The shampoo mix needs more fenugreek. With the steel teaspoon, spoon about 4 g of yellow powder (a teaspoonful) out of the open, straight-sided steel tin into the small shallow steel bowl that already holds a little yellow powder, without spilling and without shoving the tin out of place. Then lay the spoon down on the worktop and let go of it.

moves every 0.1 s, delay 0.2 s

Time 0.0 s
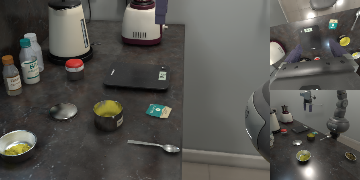C531 R521579482500600500486500401094e574470440

hold
R498503497500503499500
R494508492499507496500
R485518482498515492500
R476528472496523488500
R469537463494530485500
R465541457491534483500
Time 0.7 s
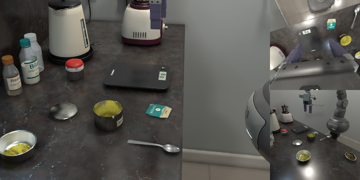C531 R518583479506600498474500403094e570472440

R463543455489536483500
R461543453487536484500
R460543452486536486500
R459543452484537488500
R459541453483536490500
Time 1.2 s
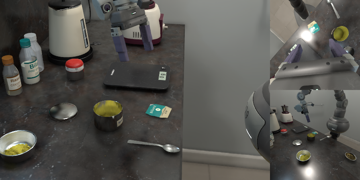C531 R502602459525593474428500431094e546491442

R460539456482535493500
R466532464485529495500
R475522474489521498500
R485512485494513500500
R492505493497507501500
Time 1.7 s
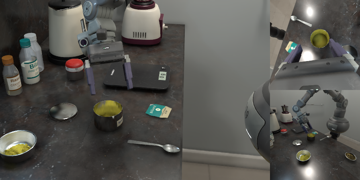C531 R485619440516579441403501475094e532514448

R497502498
R498501499499501500500
hold
hold
hold
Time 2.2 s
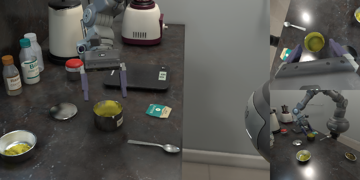C531 R481622437511577437401501483094e531518449

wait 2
R501504497
R502509492
R503517486
R503522482
R503525482
R503524484
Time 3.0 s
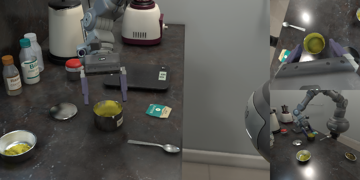C531 R482625435511577437401500483094e530519449

R503518488
R502512491
R501506495500501501500
hold
hold
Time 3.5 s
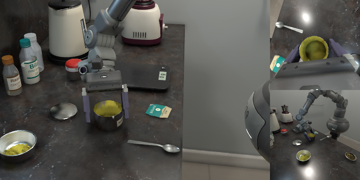C531 R483634428511577437401501483094e528524447

R500499501500500500460
R500499500500500500460
R500499500500500500460
hold
R500500500500500500460
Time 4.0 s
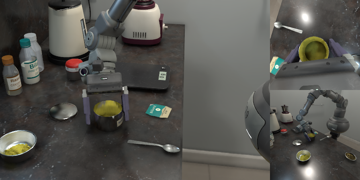C531 R483635428510577437401500484094e528524447

R500500500500500500490
R501500500500500500490
R501500500500500500490
hold
hold
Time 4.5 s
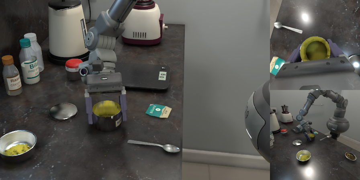C531 R483635428510577436401500484081e528524447

R500500500
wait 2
R500497500501500499500
R500495500503500498500
R501492500508500496500
R501491501515500492500
R501492502523500488500
R501493503529499485500
R502494503532499483500
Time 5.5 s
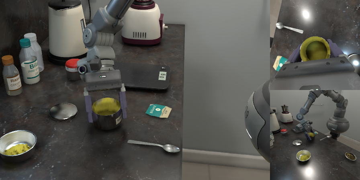C531 R483633428514581443401506485081e527521442

R502494504534499482500
R503495504535500481500
R503496504535500482500
R503498504534500482500
R503498505532499483500
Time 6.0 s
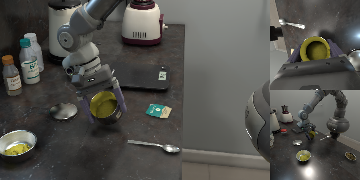C531 R484630430537592485407536495081e522521417

R503498504528499485500
R502498504525499487500
R502497503522500488500
R502497503520500489500
R502497503518500490500
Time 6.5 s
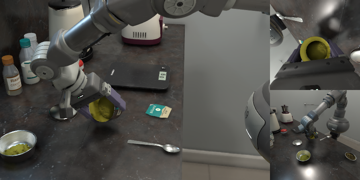C531 R485629431558577526419556516081e519537399

R503498503517500491500
R502498502513500493500
R502499501509500495500
hold
hold
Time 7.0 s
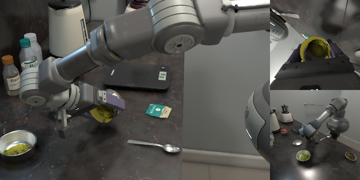C531 R486628433568558545427560533081e519553396

hold
hold
hold
R500499500
hold
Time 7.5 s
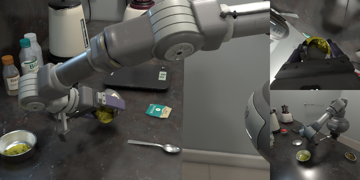C531 R486628433569555547429561535081e519556396

hold
hold
hold
hold
hold
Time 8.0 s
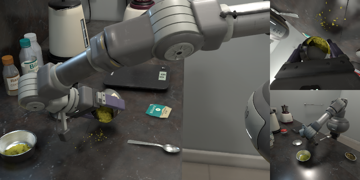C531 R486628433569555547429561535081e519555396

R500500499496500502500
R500501499491500505500
R499502498482500509500
R498503497475500514500
R497503495469500517500
R497502495468500518500
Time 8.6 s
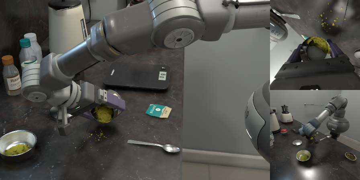C531 R486629432565565538424560526081e519549396

R497501494467500518500
R497500495467500518500
R497500495467501518500
R497501496467501518500
R498502496467501518500
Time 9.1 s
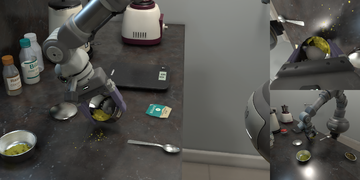C531 R484630430543590498410543499081e521526408

R498503496467500518500
R498504497469500517500
R498505498471500515500
R498506499477501512500
R499507499483501509500
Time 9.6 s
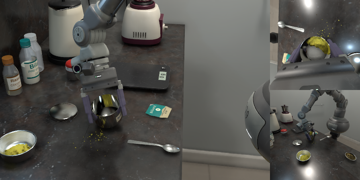C531 R483632428519586453402513485081e526518434

R500506499490500505500
R501505499
hold
hold
hold
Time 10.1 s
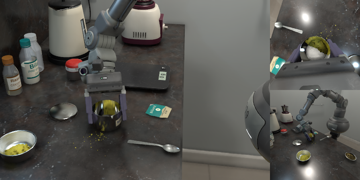C531 R483634428511577437401500483081e528524448

hold
hold
hold
hold
hold
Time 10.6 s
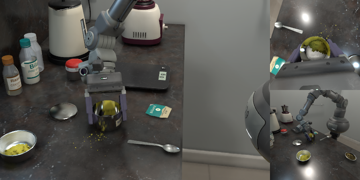C531 R483634428511576436401500483081e528524448

hold
hold
R500500500500500500513
hold
hold
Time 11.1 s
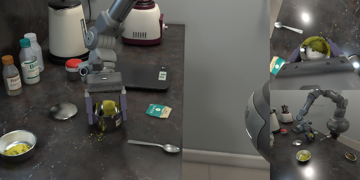C531 R483634428511576436401500483081e528524448

hold
hold
R500500500
R500498501
R500494504
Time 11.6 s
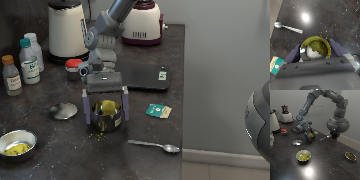C531 R483635428511576436401500483094e528524448

R499487508
R498478514
R500471515501498500500
R504467512502493500500
R513469501505485502460
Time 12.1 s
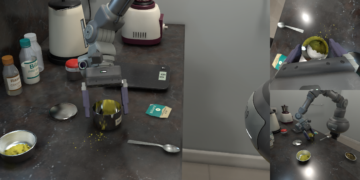C531 R482629431511577437401500483094e529522449

R523476488508475503460
R532485476510466504460
R537492468511460506500
R539499464511457507500
R540505463510456509460
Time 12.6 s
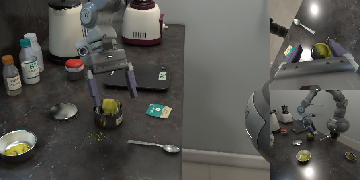C531 R491618428526583451412499452091e532510442

R537511465509458509471
R531517469507462509500
R523522476505471508500
R515527484503482505500
R508525492501491503500
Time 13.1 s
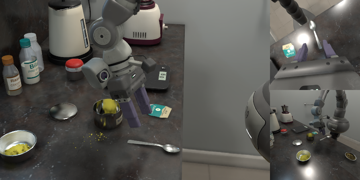C531 R507623413534593484458500409054e534498423

R503520497
R501512499
R500506500500500500500
R500503500
hold
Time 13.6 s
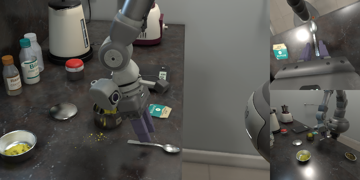C531 R510632410532594489469500405029e531502418

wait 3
R501501499
R502502499
R502503498
R502504498
R502504497
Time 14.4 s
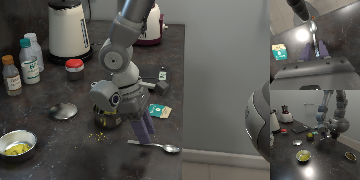C531 R510633410533594489469500405029e531503418

R503504497
R503504498
R502504498
R501504499
R501504499
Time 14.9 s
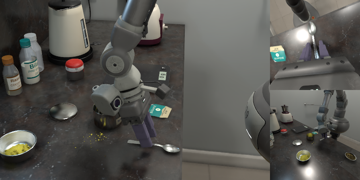C531 R511635408533594489469500405029e530504417

R501504500
R500503500
R500503500
R500503500
R500504500
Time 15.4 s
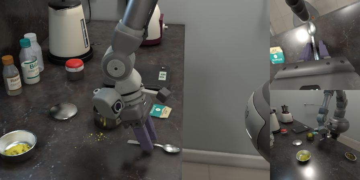C531 R511637408533594489469500405029e529505417

R500504500
R500504500
R500500500
hold
hold
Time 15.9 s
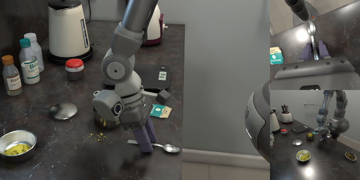C531 R511638408533594489469500405029e529507417

hold
hold
hold
hold
R500499501500501500500
R500499501500502500493
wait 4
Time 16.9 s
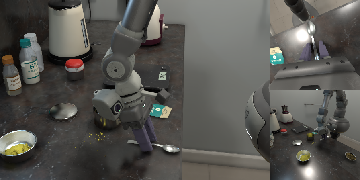C531 R511638408532594489467500405029e529506418

R501500500500500500493
hold
R501500500500500500494
R500499500
R500499500500500500497
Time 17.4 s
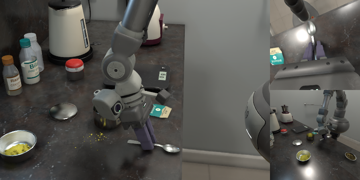C531 R511638408532594489467500405009e529506418

hold
R500500500500500500497
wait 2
R500495500
R500490501
R499481503500504501500
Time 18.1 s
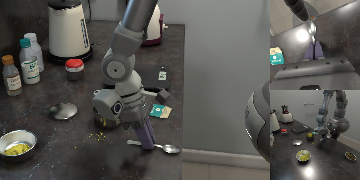C531 R511638408533594489467500405009e529506418

R498475506501509502500
R495473512502519503500
R492474518503528504500
R490476523503536505500
R488478527504540505500
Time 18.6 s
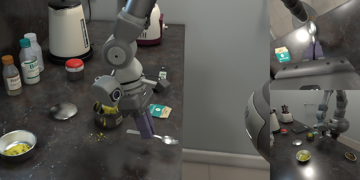C531 R510630410529595487458500409009e533499419

R488481528505542505500
R487484529506542504500
R488486529507542503500
R488488530508542503500
R489490530508542502500
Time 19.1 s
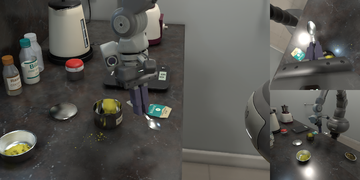C531 R505620422511597481413500450009e541490424

R489491531508542501500
R489493531508542499500
R489495531508542498500
R491498529507540498500
R492499527507537497500
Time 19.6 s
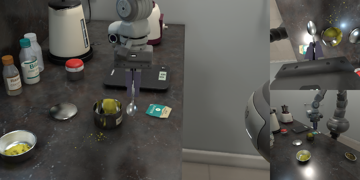C531 R500616436498599489401500515009e543488420

R494500521505528498500
R496500514504519498500
R499500507502510499500
R500500504501505499500
R500500501501502500500
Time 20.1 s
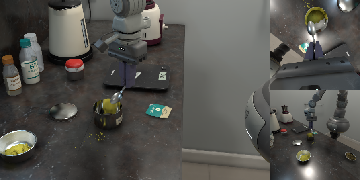C531 R496615447499600499421500562009e539491414

R500500501
hold
hold
hold
R499501499503502497500
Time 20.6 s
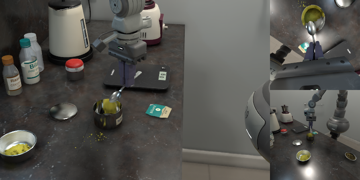C531 R496615448499600501424499566009e539492413

R498503499507504493500
R497505497513507487500
R496507496518508483500
R494506494522507480500
R491505492523505480500
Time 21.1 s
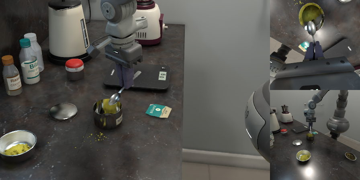C531 R496617447510599510428500570009e536496406

R490505491521502481500
R491507491517501484500
R493509493508500492500
R494511494500500500500
R495511495492500508500
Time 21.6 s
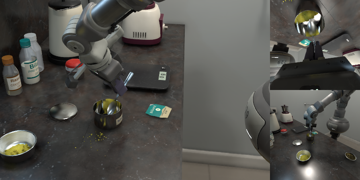C531 R491620444538585537432498574009e528519385

R494511494488500513500
R492509492487500514500
R491507492489500512500
R494504495491500509500
R498502498491500509500
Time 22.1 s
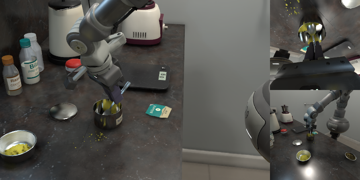C531 R488624441526593526433498574009e528517388

R503500502489499511500
R504498505488498512500
R503497508492492509500
R500495509498486504500
R498495510505479498500
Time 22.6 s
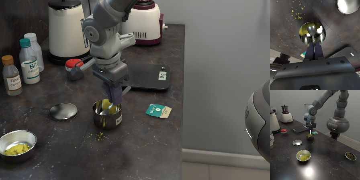C531 R488625441510599511432499573009e530508398

R496495510510476494500
R495495510513475492500
R495496508513478492500
R495499502512485493500
R496503496509492495500
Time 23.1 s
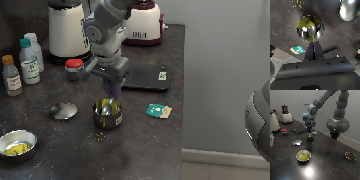C531 R487623445510597524411497546009e531507397

R495506490503497499500
R496506488497499501500
R498504491493500503500
R499502496491500504500
R501500501487500505500
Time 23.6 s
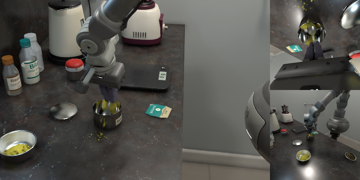C531 R485625443511594531407499536009e530512390

R502499506483500506500
R503498508479500508500
R503498509477501508500
R503499509477501509500
R503500509477500508500
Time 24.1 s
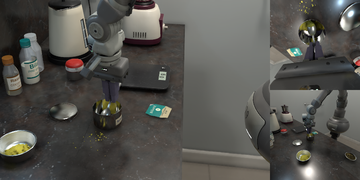C531 R485625444502600508407499537009e531504406

R503501508477500509500
R502500506477500509500
R501498504478500508500
R501495502480500508500
R500492501485500506500
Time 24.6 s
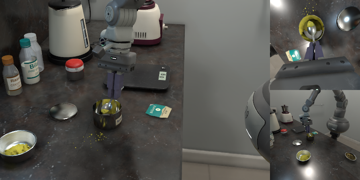C531 R487626447490596474407500537009e536500437

R500492500490500504500
R500494499
R500497499
R500498500499500500500
R501499500
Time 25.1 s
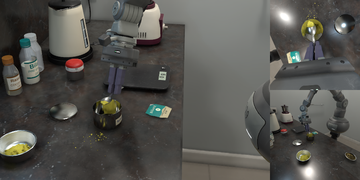C531 R486623447483589458407500537009e541502451

hold
hold
hold
R498500500501496500500
R495501500502491500500
R492502500503483500500
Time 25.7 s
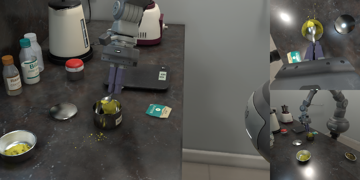C531 R487623447483589457407500537009e541502451

R489502501504478500500
R488502501505474500500
R487503501505473500500
R487503501505473500500
R487503502506473500500
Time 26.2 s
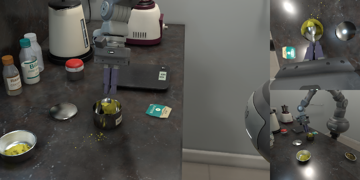C531 R483624448495591458401499512009e536506448

R489502502508477501500
R491500501512482503500
R495499500518489505500
R498497500523495507500
R500496498527499509500
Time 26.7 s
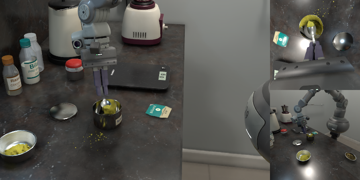C531 R478625449508595470404500473009e531512442

R501495497528500510500
R502495496529500511500
R502496495528500510500
R503498493525500509500
R504500490520500507500
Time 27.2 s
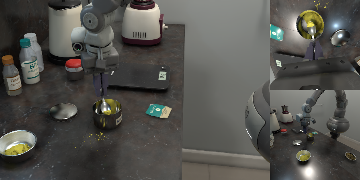C531 R477624448496600509405499469009e531503420

R505503488510500504500
R505505487501501501500
R505506491495501498500
R503504495492501496500
R501501499488500495500
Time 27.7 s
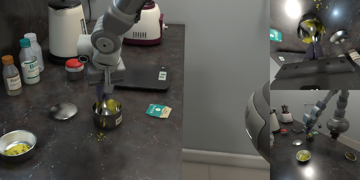C531 R479624443487594532405498468009e532504397

R499499504485500495500
R499497508486504496500
R501496508490508497500
R504495508499515499500
R507495508508521501500
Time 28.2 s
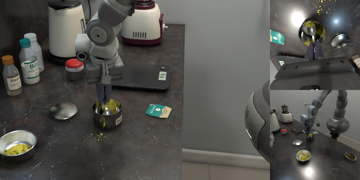C531 R479625443494599516405499470009e532502412

R509495507514523502500
R508496504517522502500
R505498499516515502500
R503502493513509501500
R501505488505503500500
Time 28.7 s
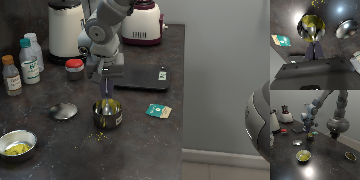C531 R482623447499597526400499498009e531504402

R500506487497501500500
R500505491492500500500
R500502497489500500500
R501500502486500500500
R501498506481500501500
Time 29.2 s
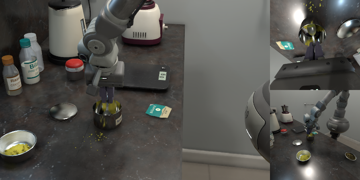C531 R482625442500595531400498506009e531507394

R501498509478500501500
R500498510476500502500
R500499510476500501500
R500500509476500501500
R500500508476500502500
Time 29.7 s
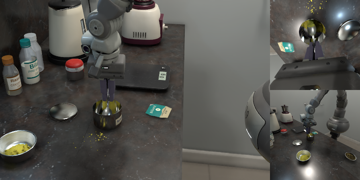C531 R483625445500600504400500506009e531502417

R500500507476500502500
R500498505477500502500
R500496503479500501500
R500493501484500501500
R500492500490500501500
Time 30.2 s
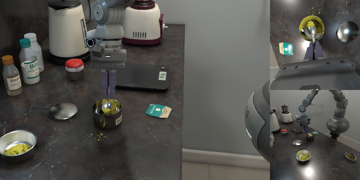C531 R483626448498595469400500506009e534506442

R500494499
R500496499498500500500
hold
hold
hold
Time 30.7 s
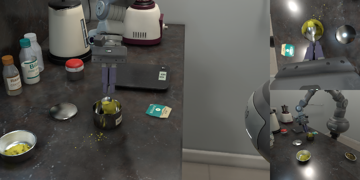C531 R483623448497589455400500506009e536508450

hold
hold
R497499497500502500500
R493497494500504500500
R485494488500506500500
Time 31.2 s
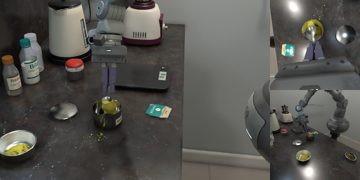C531 R483623448498589454400501506009e536509450

R478492482501509500500
R471491477501511500500
R467491473501513500500
R464492471501515500500
R464494471501515500500
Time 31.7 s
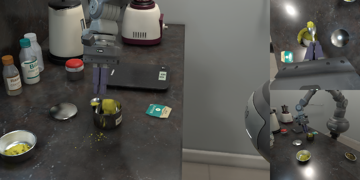C531 R475621442493589455401501517009e534508446

R467496473501514500500
R472497477501512500500
R479498483501509500500
R487499488501506500500
R493500494
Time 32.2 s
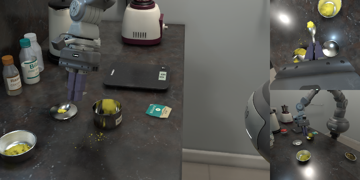C531 R460618430484590459407501538009e530509435

R497500498500502501500
hold
R500499500
hold
hold
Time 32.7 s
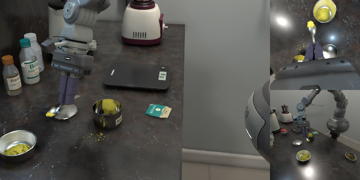C531 R456618427482590461410500543009e529510433

hold
R494502496500502500500
R487504491500504500500
R477508483501509499500
R469510478501512499500
R464512474502514500500
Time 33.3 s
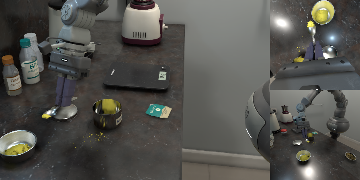C531 R453619425480590461411500546009e528511432

R464512475505514501500
R471509480513510502500
R480505486523506503500
R489500493533501504500
R495497497539498506500
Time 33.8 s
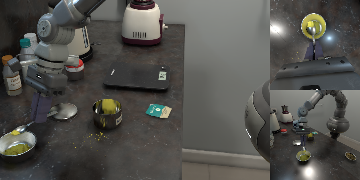C531 R439624415474593475421495561009e522520419

R497495499541494508500
R497493499541490511500
R496493499540487512500
R496492499540484513500
R496491498538481513500
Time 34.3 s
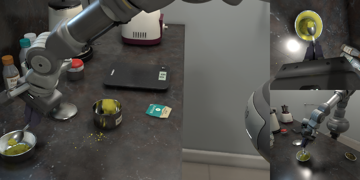C531 R436623414463589527421455541009e526524385

R496489498537479513500
R495488498536476512500
R495488497535474512500
R494488496533472511500
R495489496531471510500
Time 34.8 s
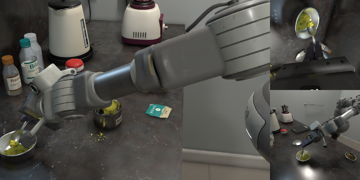C531 R434620413436556552428433483009e539544355

R495490496529471508500
R496492496525473507500
R497494497518480505500
R499496499510489503500
R500495501502499501500
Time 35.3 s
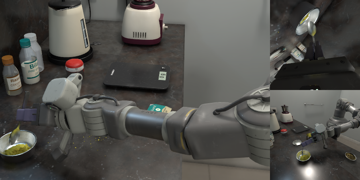C531 R432616411411526537455444430009e552573346

R503492503494508499500
R510487509486519495500
R520484514480528490500
R537484523477535484500
R552486530476537479500
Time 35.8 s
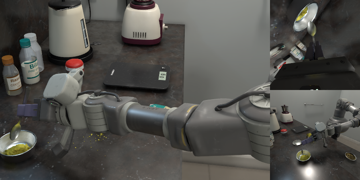C531 R433612412414529542449441437009e552571345

R563490535474537477500
R568494536472537477500e481398557
R569499535469537479500e483413567
R569502533467537483500
R569506532465537487500
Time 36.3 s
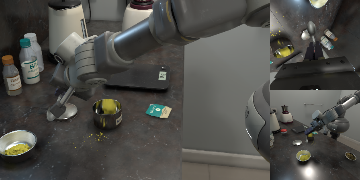C531 R458608426460570559413450500009e544524355

R567508530464537491500
R564512528464537495500
R559514526466535498500
R546512520473528500500
R532508514481520501500
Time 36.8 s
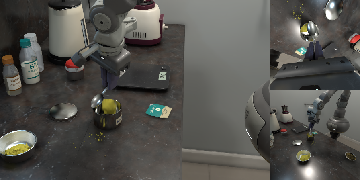C531 R487612440497597524427481566009e539497389

R518504507489512501500
R510503503494506500500
R504501502497503500500
hold
R501500501
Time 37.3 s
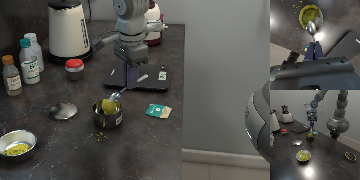C531 R498615445499600502446498584009e541490411

hold
hold
R500501499502500496500
R498501499505500491500
R495503498510499484500
R493504497514499479500
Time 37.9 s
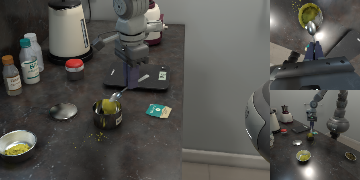C531 R499616445502600502447499585009e540491411

R492505496517499476500
R490504495517500475500
R489505494516500476500
R489507493514500479500
R491510494510500487500
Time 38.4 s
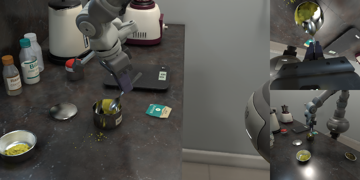C531 R495617443534591523446499584009e531508394

R493512494504500495500
R494511496497500505500
R494511496492500512500
R492509496489500516500
R491509494489500516500
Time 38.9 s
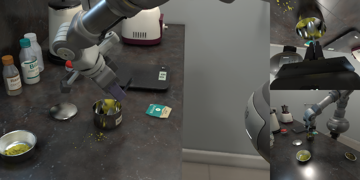C531 R491622441544584530446498584009e525524389

R491506494491500513500
R493504495494500510500
R498501498494500510500
R503500501492500512500
R506498504490500515500
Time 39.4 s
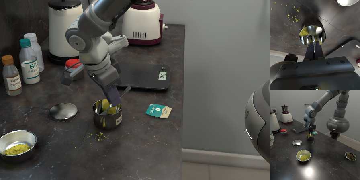C531 R488625438526595518446499584009e527515394

R507498505488500518500
R507499505487500519500
R508499506487500519500
R508500506487500519500
R507500505487500519500
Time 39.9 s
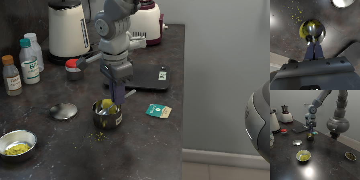C531 R490625440501600501446499584009e532502407

R506501504487500519500
R504499503487500519500
R501495501488500517500
R496489499490499515500
R484486492493497510500
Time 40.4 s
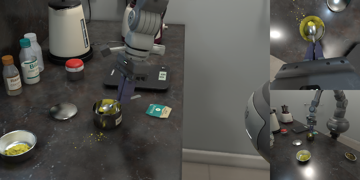C531 R493626442473595482446500584009e543494441

R472484486496495505500
R461486479498494501500
R456488476500493500500
R454491476500493500500
R455493477501493499500
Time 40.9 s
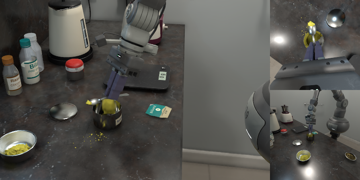C531 R483620437464589473441500581009e548495453

R464496481501494499500
R474497486
R486498493500498500500
R492498497
hold
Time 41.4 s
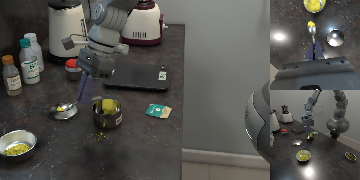C531 R466618428468590471434501575009e537498436

R499500499500500501500
hold
hold
hold
R495501498500499500500
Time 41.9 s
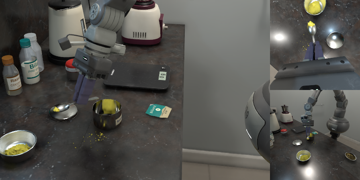C531 R465618428468590471433500575009e536499435

R488503494501498500500
R476506488501496499500
R467507482501495499500
R462508480501494499500
R460509479501494500500
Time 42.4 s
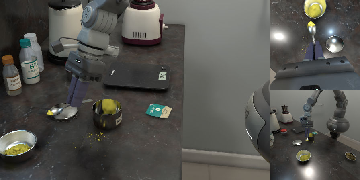C531 R459619425469590470431500572009e534502433

R460509480502494500500
R462509480504495500500
R470507484512495500500
R479505489521496501500
R488501494530496503500
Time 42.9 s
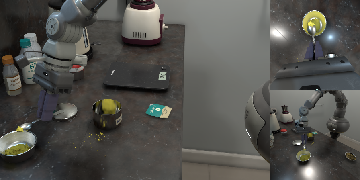C531 R442624416474592471425499566009e524517422

R494499497537496505500
R497496499540494508500
R498495499540492510500
R497494500539489512500
R497494500538486512500
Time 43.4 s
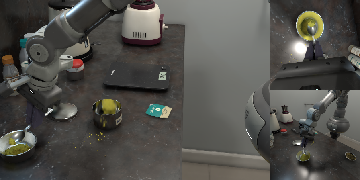C531 R437624414469594515421465550009e524522395

R497493499537483513500
R496492499536480512500
R496490499535478512500
R496489499534476512500
R496489498532475511500
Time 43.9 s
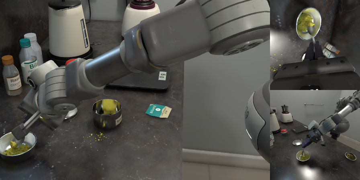C531 R436622413445566550424435501009e535537362

R496489498531473510500
R495490498529472509500
R496492498527472508500
R497494498521476506500
R499495499515483504500
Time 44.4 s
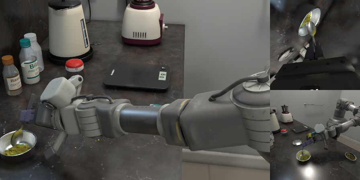C531 R433618412417532545446438443009e549566346

R500495500e505516503
R501495502500500501500
R503491504491511498500
R509487508484520495500
R522483517480527488500
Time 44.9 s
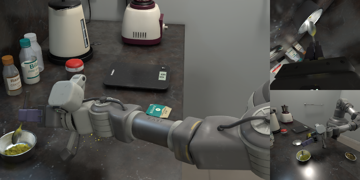C531 R433616411409523534459446426009e555581347

R538483527477531482500
R552486537475532476500
R563491541473532473500
R567495543470531473500
R569499541468531476500
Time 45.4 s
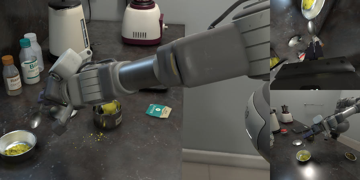C531 R447610422438555556423443471009e546540349

R568503540466531479500
R568507538464530482500
R566511536463530486500
R561513533464529489500
R547511525471523493500
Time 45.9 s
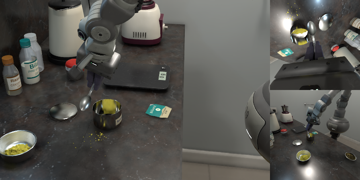C531 R477612440485592535410473534009e538500386

R532508517479516496500
R518504509487509498500
R510503505493505499500
R504501502
R502500501499501499500
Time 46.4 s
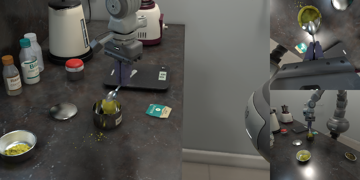C531 R493616449499600503422497563009e539492418

R502500500
hold
hold
hold
R500501499503501497500
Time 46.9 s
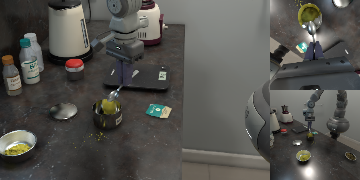C531 R494616450499600501423499564009e539492420

R499503497508502493500
R498507494515504487500
R498508491520505483500
R496508490523504481500
R494506490524503480500
R492507490522501482500
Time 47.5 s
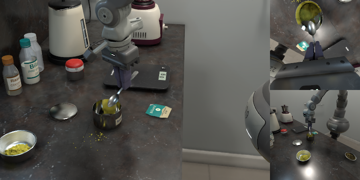C531 R494618448513598515426500567009e534499407

R492508490517500486500
R493510492508500494500
R494511493498500502500
R493511492490500509500
R491509490487500512500
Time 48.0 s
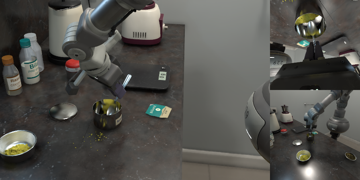C531 R491622444536584541427498569009e527519388

R491506490488500511500
R492503492490500509500
R497501497490500509500
R501500501489500510500
R503498505488497511500
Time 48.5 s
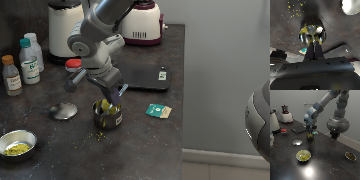C531 R487626440523594527428498569009e528513394

R503497506489494511500
R500496507494486507500
R497497508499478502500
R494497508504472499500
R492498509507470498500
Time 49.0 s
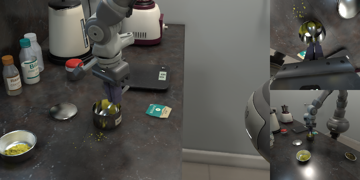C531 R487625442507599513423497564009e531503406

R492497509508470498500
R492497508508470497500
R492498507509471497500
R493498505510474498500
R496500499512482499500
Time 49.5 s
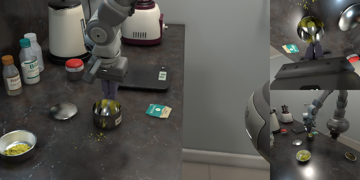C531 R484624446502597524403497523009e531503405

R498502493512490499500
R500505488506496500500
R500505486499499500500
R501504490494500500500
R501502495491500499500
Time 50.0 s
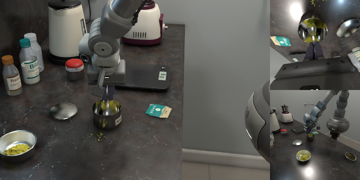C531 R482625444497592538400498496009e532506395

R501500500487500499500
R500498505483501499500
R501496508485505500500
R503496508491511500500e502494531
R507496507500518499500e500500501
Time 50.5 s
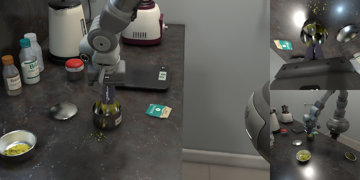C531 R483626442498597524400499496009e532503406

R510496506508523498500
R509497505514524497500
R507497501516521497500
R503500496515514497500
R499502492512507498500
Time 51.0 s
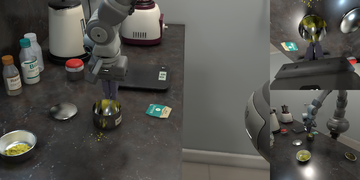C531 R485624446505597524403500523009e531503406

R497505488505502499500
R496505487497501501500
R498503492492500502500
R500500498490500503500
R501499503486500505500
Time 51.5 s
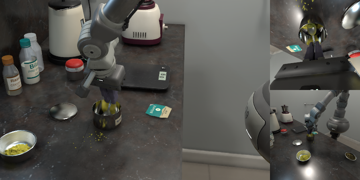C531 R485626442511593535406498535009e530510393

R502498505482500507500
R503498508478500508500
R503498509477500508500
R503499509476500508500
R503500509476500508500
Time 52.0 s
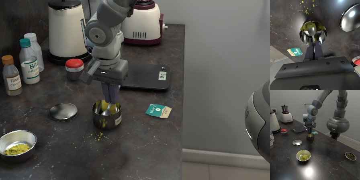C531 R486626443504599513407499536009e531502411

R502500508476500509500
R502499507477500509500
R501497504478500508500
R501494502479500508500
R500492501484500506500
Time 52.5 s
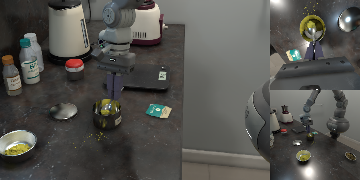C531 R487626446492597478407500536009e538500442

R500491500490500504500
R500493499
R500496499498500501500
hold
hold
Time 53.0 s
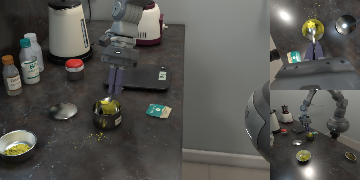C531 R487623447484589458407500536009e544502457

hold
hold
hold
R495498496500501500500
R487497491500503500500
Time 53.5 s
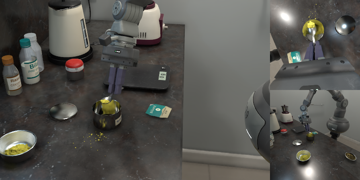C531 R487623447484589457407500536009e545502458

R476495484501505500500
R468494479501506499500
R462493475501507499500
R460494473501508500500
R460496472501508500500
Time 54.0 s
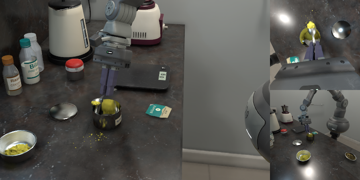C531 R480621442482589458408501540009e541503453

R460498472501508500500
R460501473502508500500
R459502472502508500500
R460504472501508500500
R460505473501508500500
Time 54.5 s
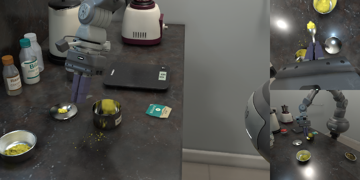C531 R461620430478590462414501551009e533507441

R461507474502508500500
R463508475504508500500
R470508479511506501500
R479506486520503502500
R488502492530500504500
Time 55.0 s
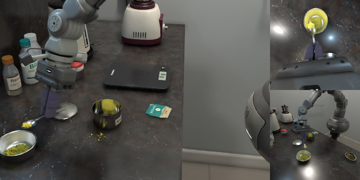C531 R443623418475591468421500561009e524517427

R494499497537497505500
R497497500540494508500
R498496501541491510500
R498495501540488512500
R497494500539485512500
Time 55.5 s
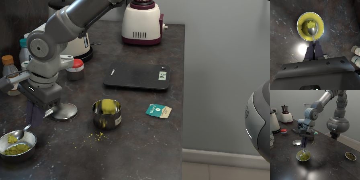C531 R437625414470595509421470554009e524521398

R496492500538482513500
R496491499537480513500
R496490499536478512500
R496489499535476512500
R496489499533474511500
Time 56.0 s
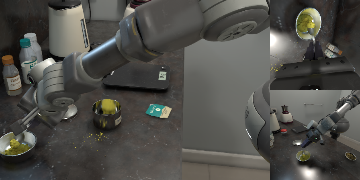C531 R436622414446570548423436507009e535535363

R496489499532472510500
R496490498530471509500
R496492498527472508500e531585498
R497494498521478506500e524569506
R499495499514485504500
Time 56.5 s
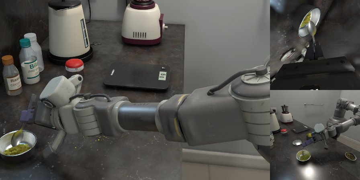C531 R433618412418534546444437446009e550567346

R500495501506494502500
R502495503499502500500
R505490506490514497500
R512485511482523493500
R526483519478530487500
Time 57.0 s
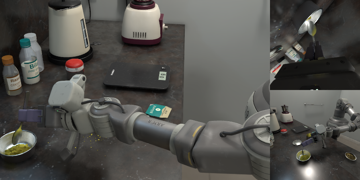C531 R433616411408522533460446426009e556584347

R541484528477533481500
R555488535475534476500
R563491538473534474500
R567496539470533476500
R568499537468533478500
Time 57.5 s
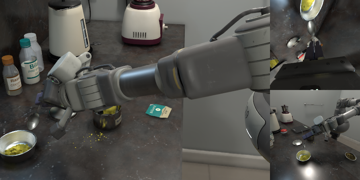C531 R446610421436552557425441469009e546538349

R568503535465534482500
R567506534463534485500
R565510533463534489500
R561513530464532493500
R548511523470526497500
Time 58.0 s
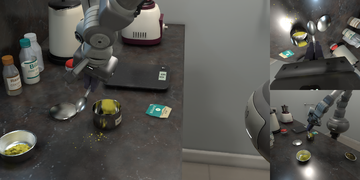C531 R475611437485590540412469536009e539499386

R533508516478518499500
R519504509487511499500
R510502504493506499500
R505501502
hold
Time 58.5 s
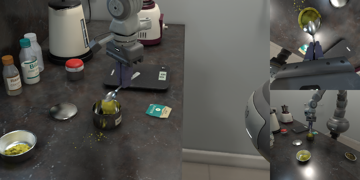C531 R495616447498600504431496572009e540490418

hold
R501500500
R501500500499500500500
hold
hold
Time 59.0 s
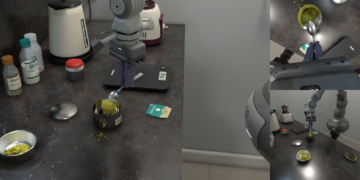C531 R496616448499600501433499574009e541490420

hold
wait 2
R500502498504503495500
R500504495508506490500
R500506491513510483500
R499507489517512479500
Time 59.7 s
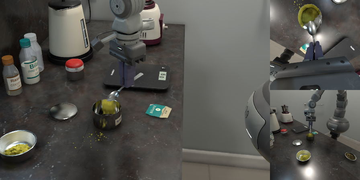C531 R496616448500600501433499575009e540491420

R496507489520510475500
R493507489521507474500
R491509490517503477500
R490510492512501484500
R491512493503500496500
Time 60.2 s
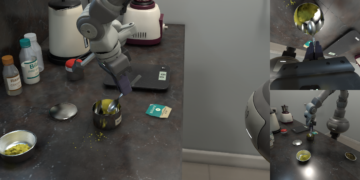C531 R495619443533592523445499583009e529509397

R491512494496500507500
R489511493491500514500
R488509492489500516500
R490506494490500515500
R496502497491500513500
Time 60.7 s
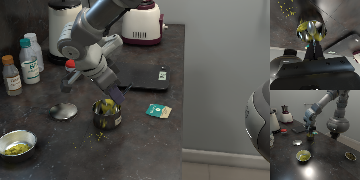C531 R490624440538589527446498584009e526518395

R501499502490499514500
R504497504490495515500
R502496508493487511500
R500496509499478504500
R496497510504471499500
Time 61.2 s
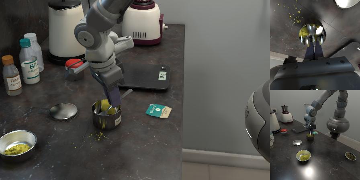C531 R488626439517598512445499583009e529507403

R494497510507467496500
R494497511507466495500
R494497511508466495500
R494498509510470495500
R494498505512475495500
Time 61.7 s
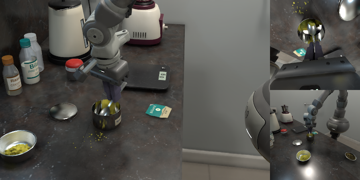C531 R487624443509597521415497552009e531504404

R495501497511484496500
R496504490508492497500
R497506487501498500500
R498505488493500502500
R500503495487500503500
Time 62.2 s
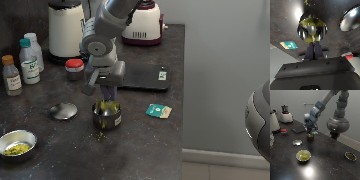C531 R484625444506592538402499520009e530508395

R501499502484501503500
R503496506485505503500
R505495507489510502500
R509495507498518499500
R511496505507524496500
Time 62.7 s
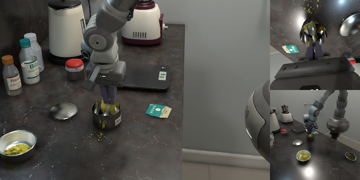C531 R484626442504597522402499522009e531503406

R509497501515524494500
R506498498517520493500
R500501493513512494500
R495504489507506497500
R494505489500502501500
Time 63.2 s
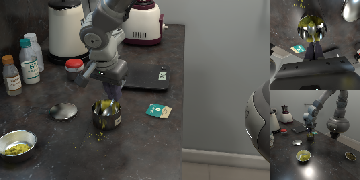C531 R488624444516594529414499550009e530508399

R495504492494500504500
R499501498488500507500
R502499503484500510500
R504498507480500512500
R505498508478500514500
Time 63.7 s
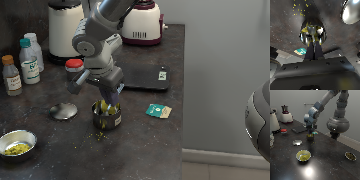C531 R486626440516595527416499555009e529510397

R506499509477500515500
R506499509477500515500
R505500507477500515500
R503499506477500514500
R501496504478500514500e531505581
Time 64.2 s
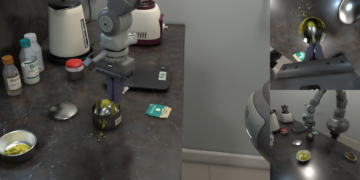C531 R488626443496600495417499555009e535498426

R498491501481500513500e531507568
R486485493487501509500e519505538
R473482483492501505500e502502506
R460484474497502502500
R453487470500503500500
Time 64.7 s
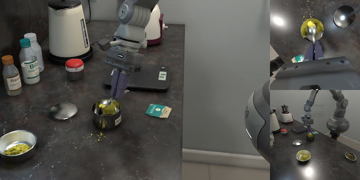C531 R488624445477591466417500556009e546499456

R449491469501503499500
R450494468501503499500
R458497473
R469498480501502500500
R482499489
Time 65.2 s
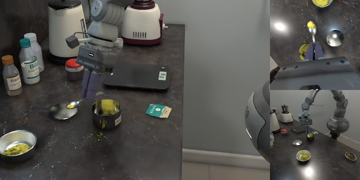C531 R467618432476591466419501559009e537502443

R490499495
R496500499500501501500
R499499500
hold
hold
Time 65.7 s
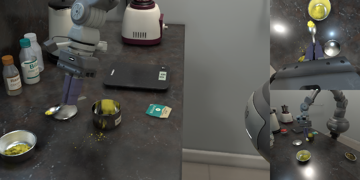C531 R458618427475591467420500560009e533505437

hold
hold
hold
R495501496
R488504492
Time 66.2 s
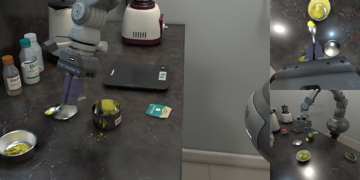C531 R458618426475591467420500561009e533505438

R477507486501501499500
R468510481501502499500
R463511477501503500500
R463512477503502500500
R468510480509502501500
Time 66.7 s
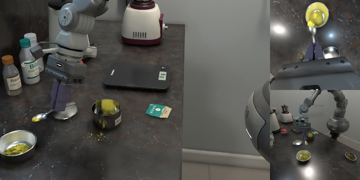C531 R449621421476591468421501562009e529511433

R475508485517501501500
R485504491528499503500
R493500496536497505500
R497496498540495507500
R498495499540492509500
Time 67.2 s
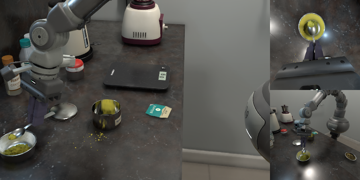C531 R438625415474596490422485560009e522521415

R497495500540489511500
R496494500539486512500
R496492499538483513500
R496491498537481513500
R496490498536478513500
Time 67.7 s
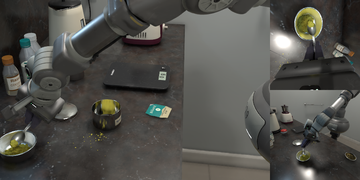C531 R436624414458581540420446527009e528526378

R495489498535476512500
R495489498533474511500
R495489497532473510500
R495490497530471510500
R496491496528471509500
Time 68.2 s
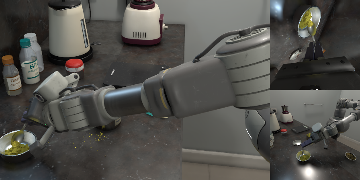C531 R434620413429546553433434467009e543552351

R497493497522476507500
R498494498516482505500
R499496499509490503500
hold
hold
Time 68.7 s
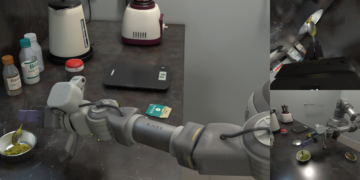C531 R432617411409522534459447425009e556586348

hold
hold
hold
hold
R501499502
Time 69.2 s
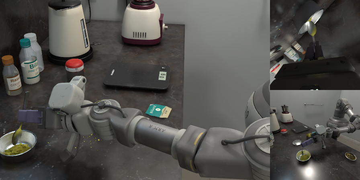C531 R432617411408520533461448424009e558590349

hold
hold
hold
hold
hold
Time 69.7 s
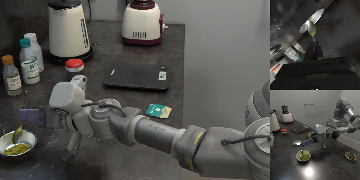C531 R433617412408520533461448424009e558590349

hold
hold
R501496501496504499500
R502493501492509497500
R505489500484516493500
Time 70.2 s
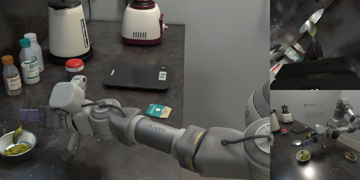C531 R433617412408520533461448424009e558590349

R508488497478520487500
R513492491475517480500
R516498484475511475500
R519504478474506471500
R521507474471503468500
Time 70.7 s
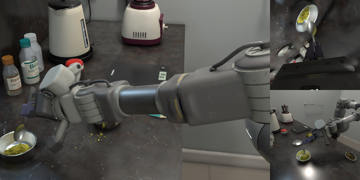C531 R436614411423546545436440452009e548554346

R522509470468501466500e464410621
R523510467466501466500e468447625
R524515465464501466500e471483616
R525520465463501466500e472513602
R524524468463501468500e474535583
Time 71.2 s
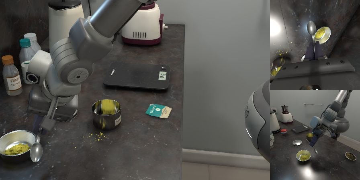C531 R446620399460590517409464479009e533509385

R522529472466501472500
R517531479473501479500
R511530487483501487500
R506525494491501494500
R503517497
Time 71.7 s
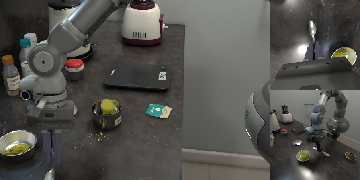C531 R455632387500596472401497490009e522522418

R501509500
R500503500
hold
hold
hold
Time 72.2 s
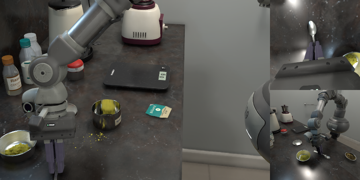C531 R456637386503594467400500491009e520530421

hold
hold
R500500499
hold
hold
hold
R500499500500500500522
hold
hold
R501500500
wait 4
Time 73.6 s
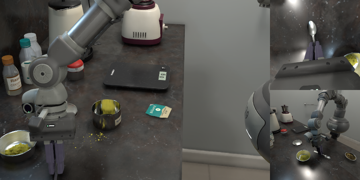C531 R456638385503594467400500491009e520530421

hold
hold
R500499500
R500496500
R500492500
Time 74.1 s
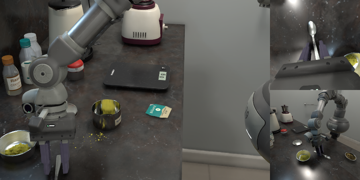C531 R456638385503594467400500491031e520530421

R500483500
R500474500
R501462500
R501454500
R501449500
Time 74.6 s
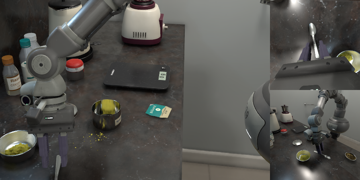C531 R456631385503594467400500491031e521526421

R501450500
R500459500
R500470500
R500484500
R500493499
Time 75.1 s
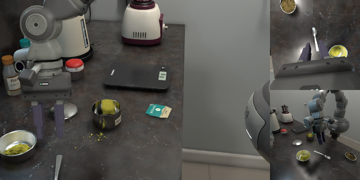C531 R456610386502594467400499491031e526513421

hold
hold
hold
hold
hold
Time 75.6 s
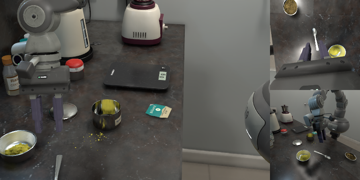C531 R456608385503594467400500491031e527511420

hold
hold
hold
hold
hold
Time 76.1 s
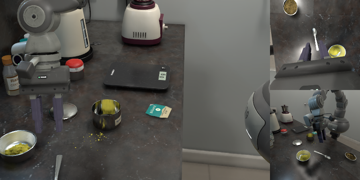C531 R456608385503594467400500491031e527511420

done
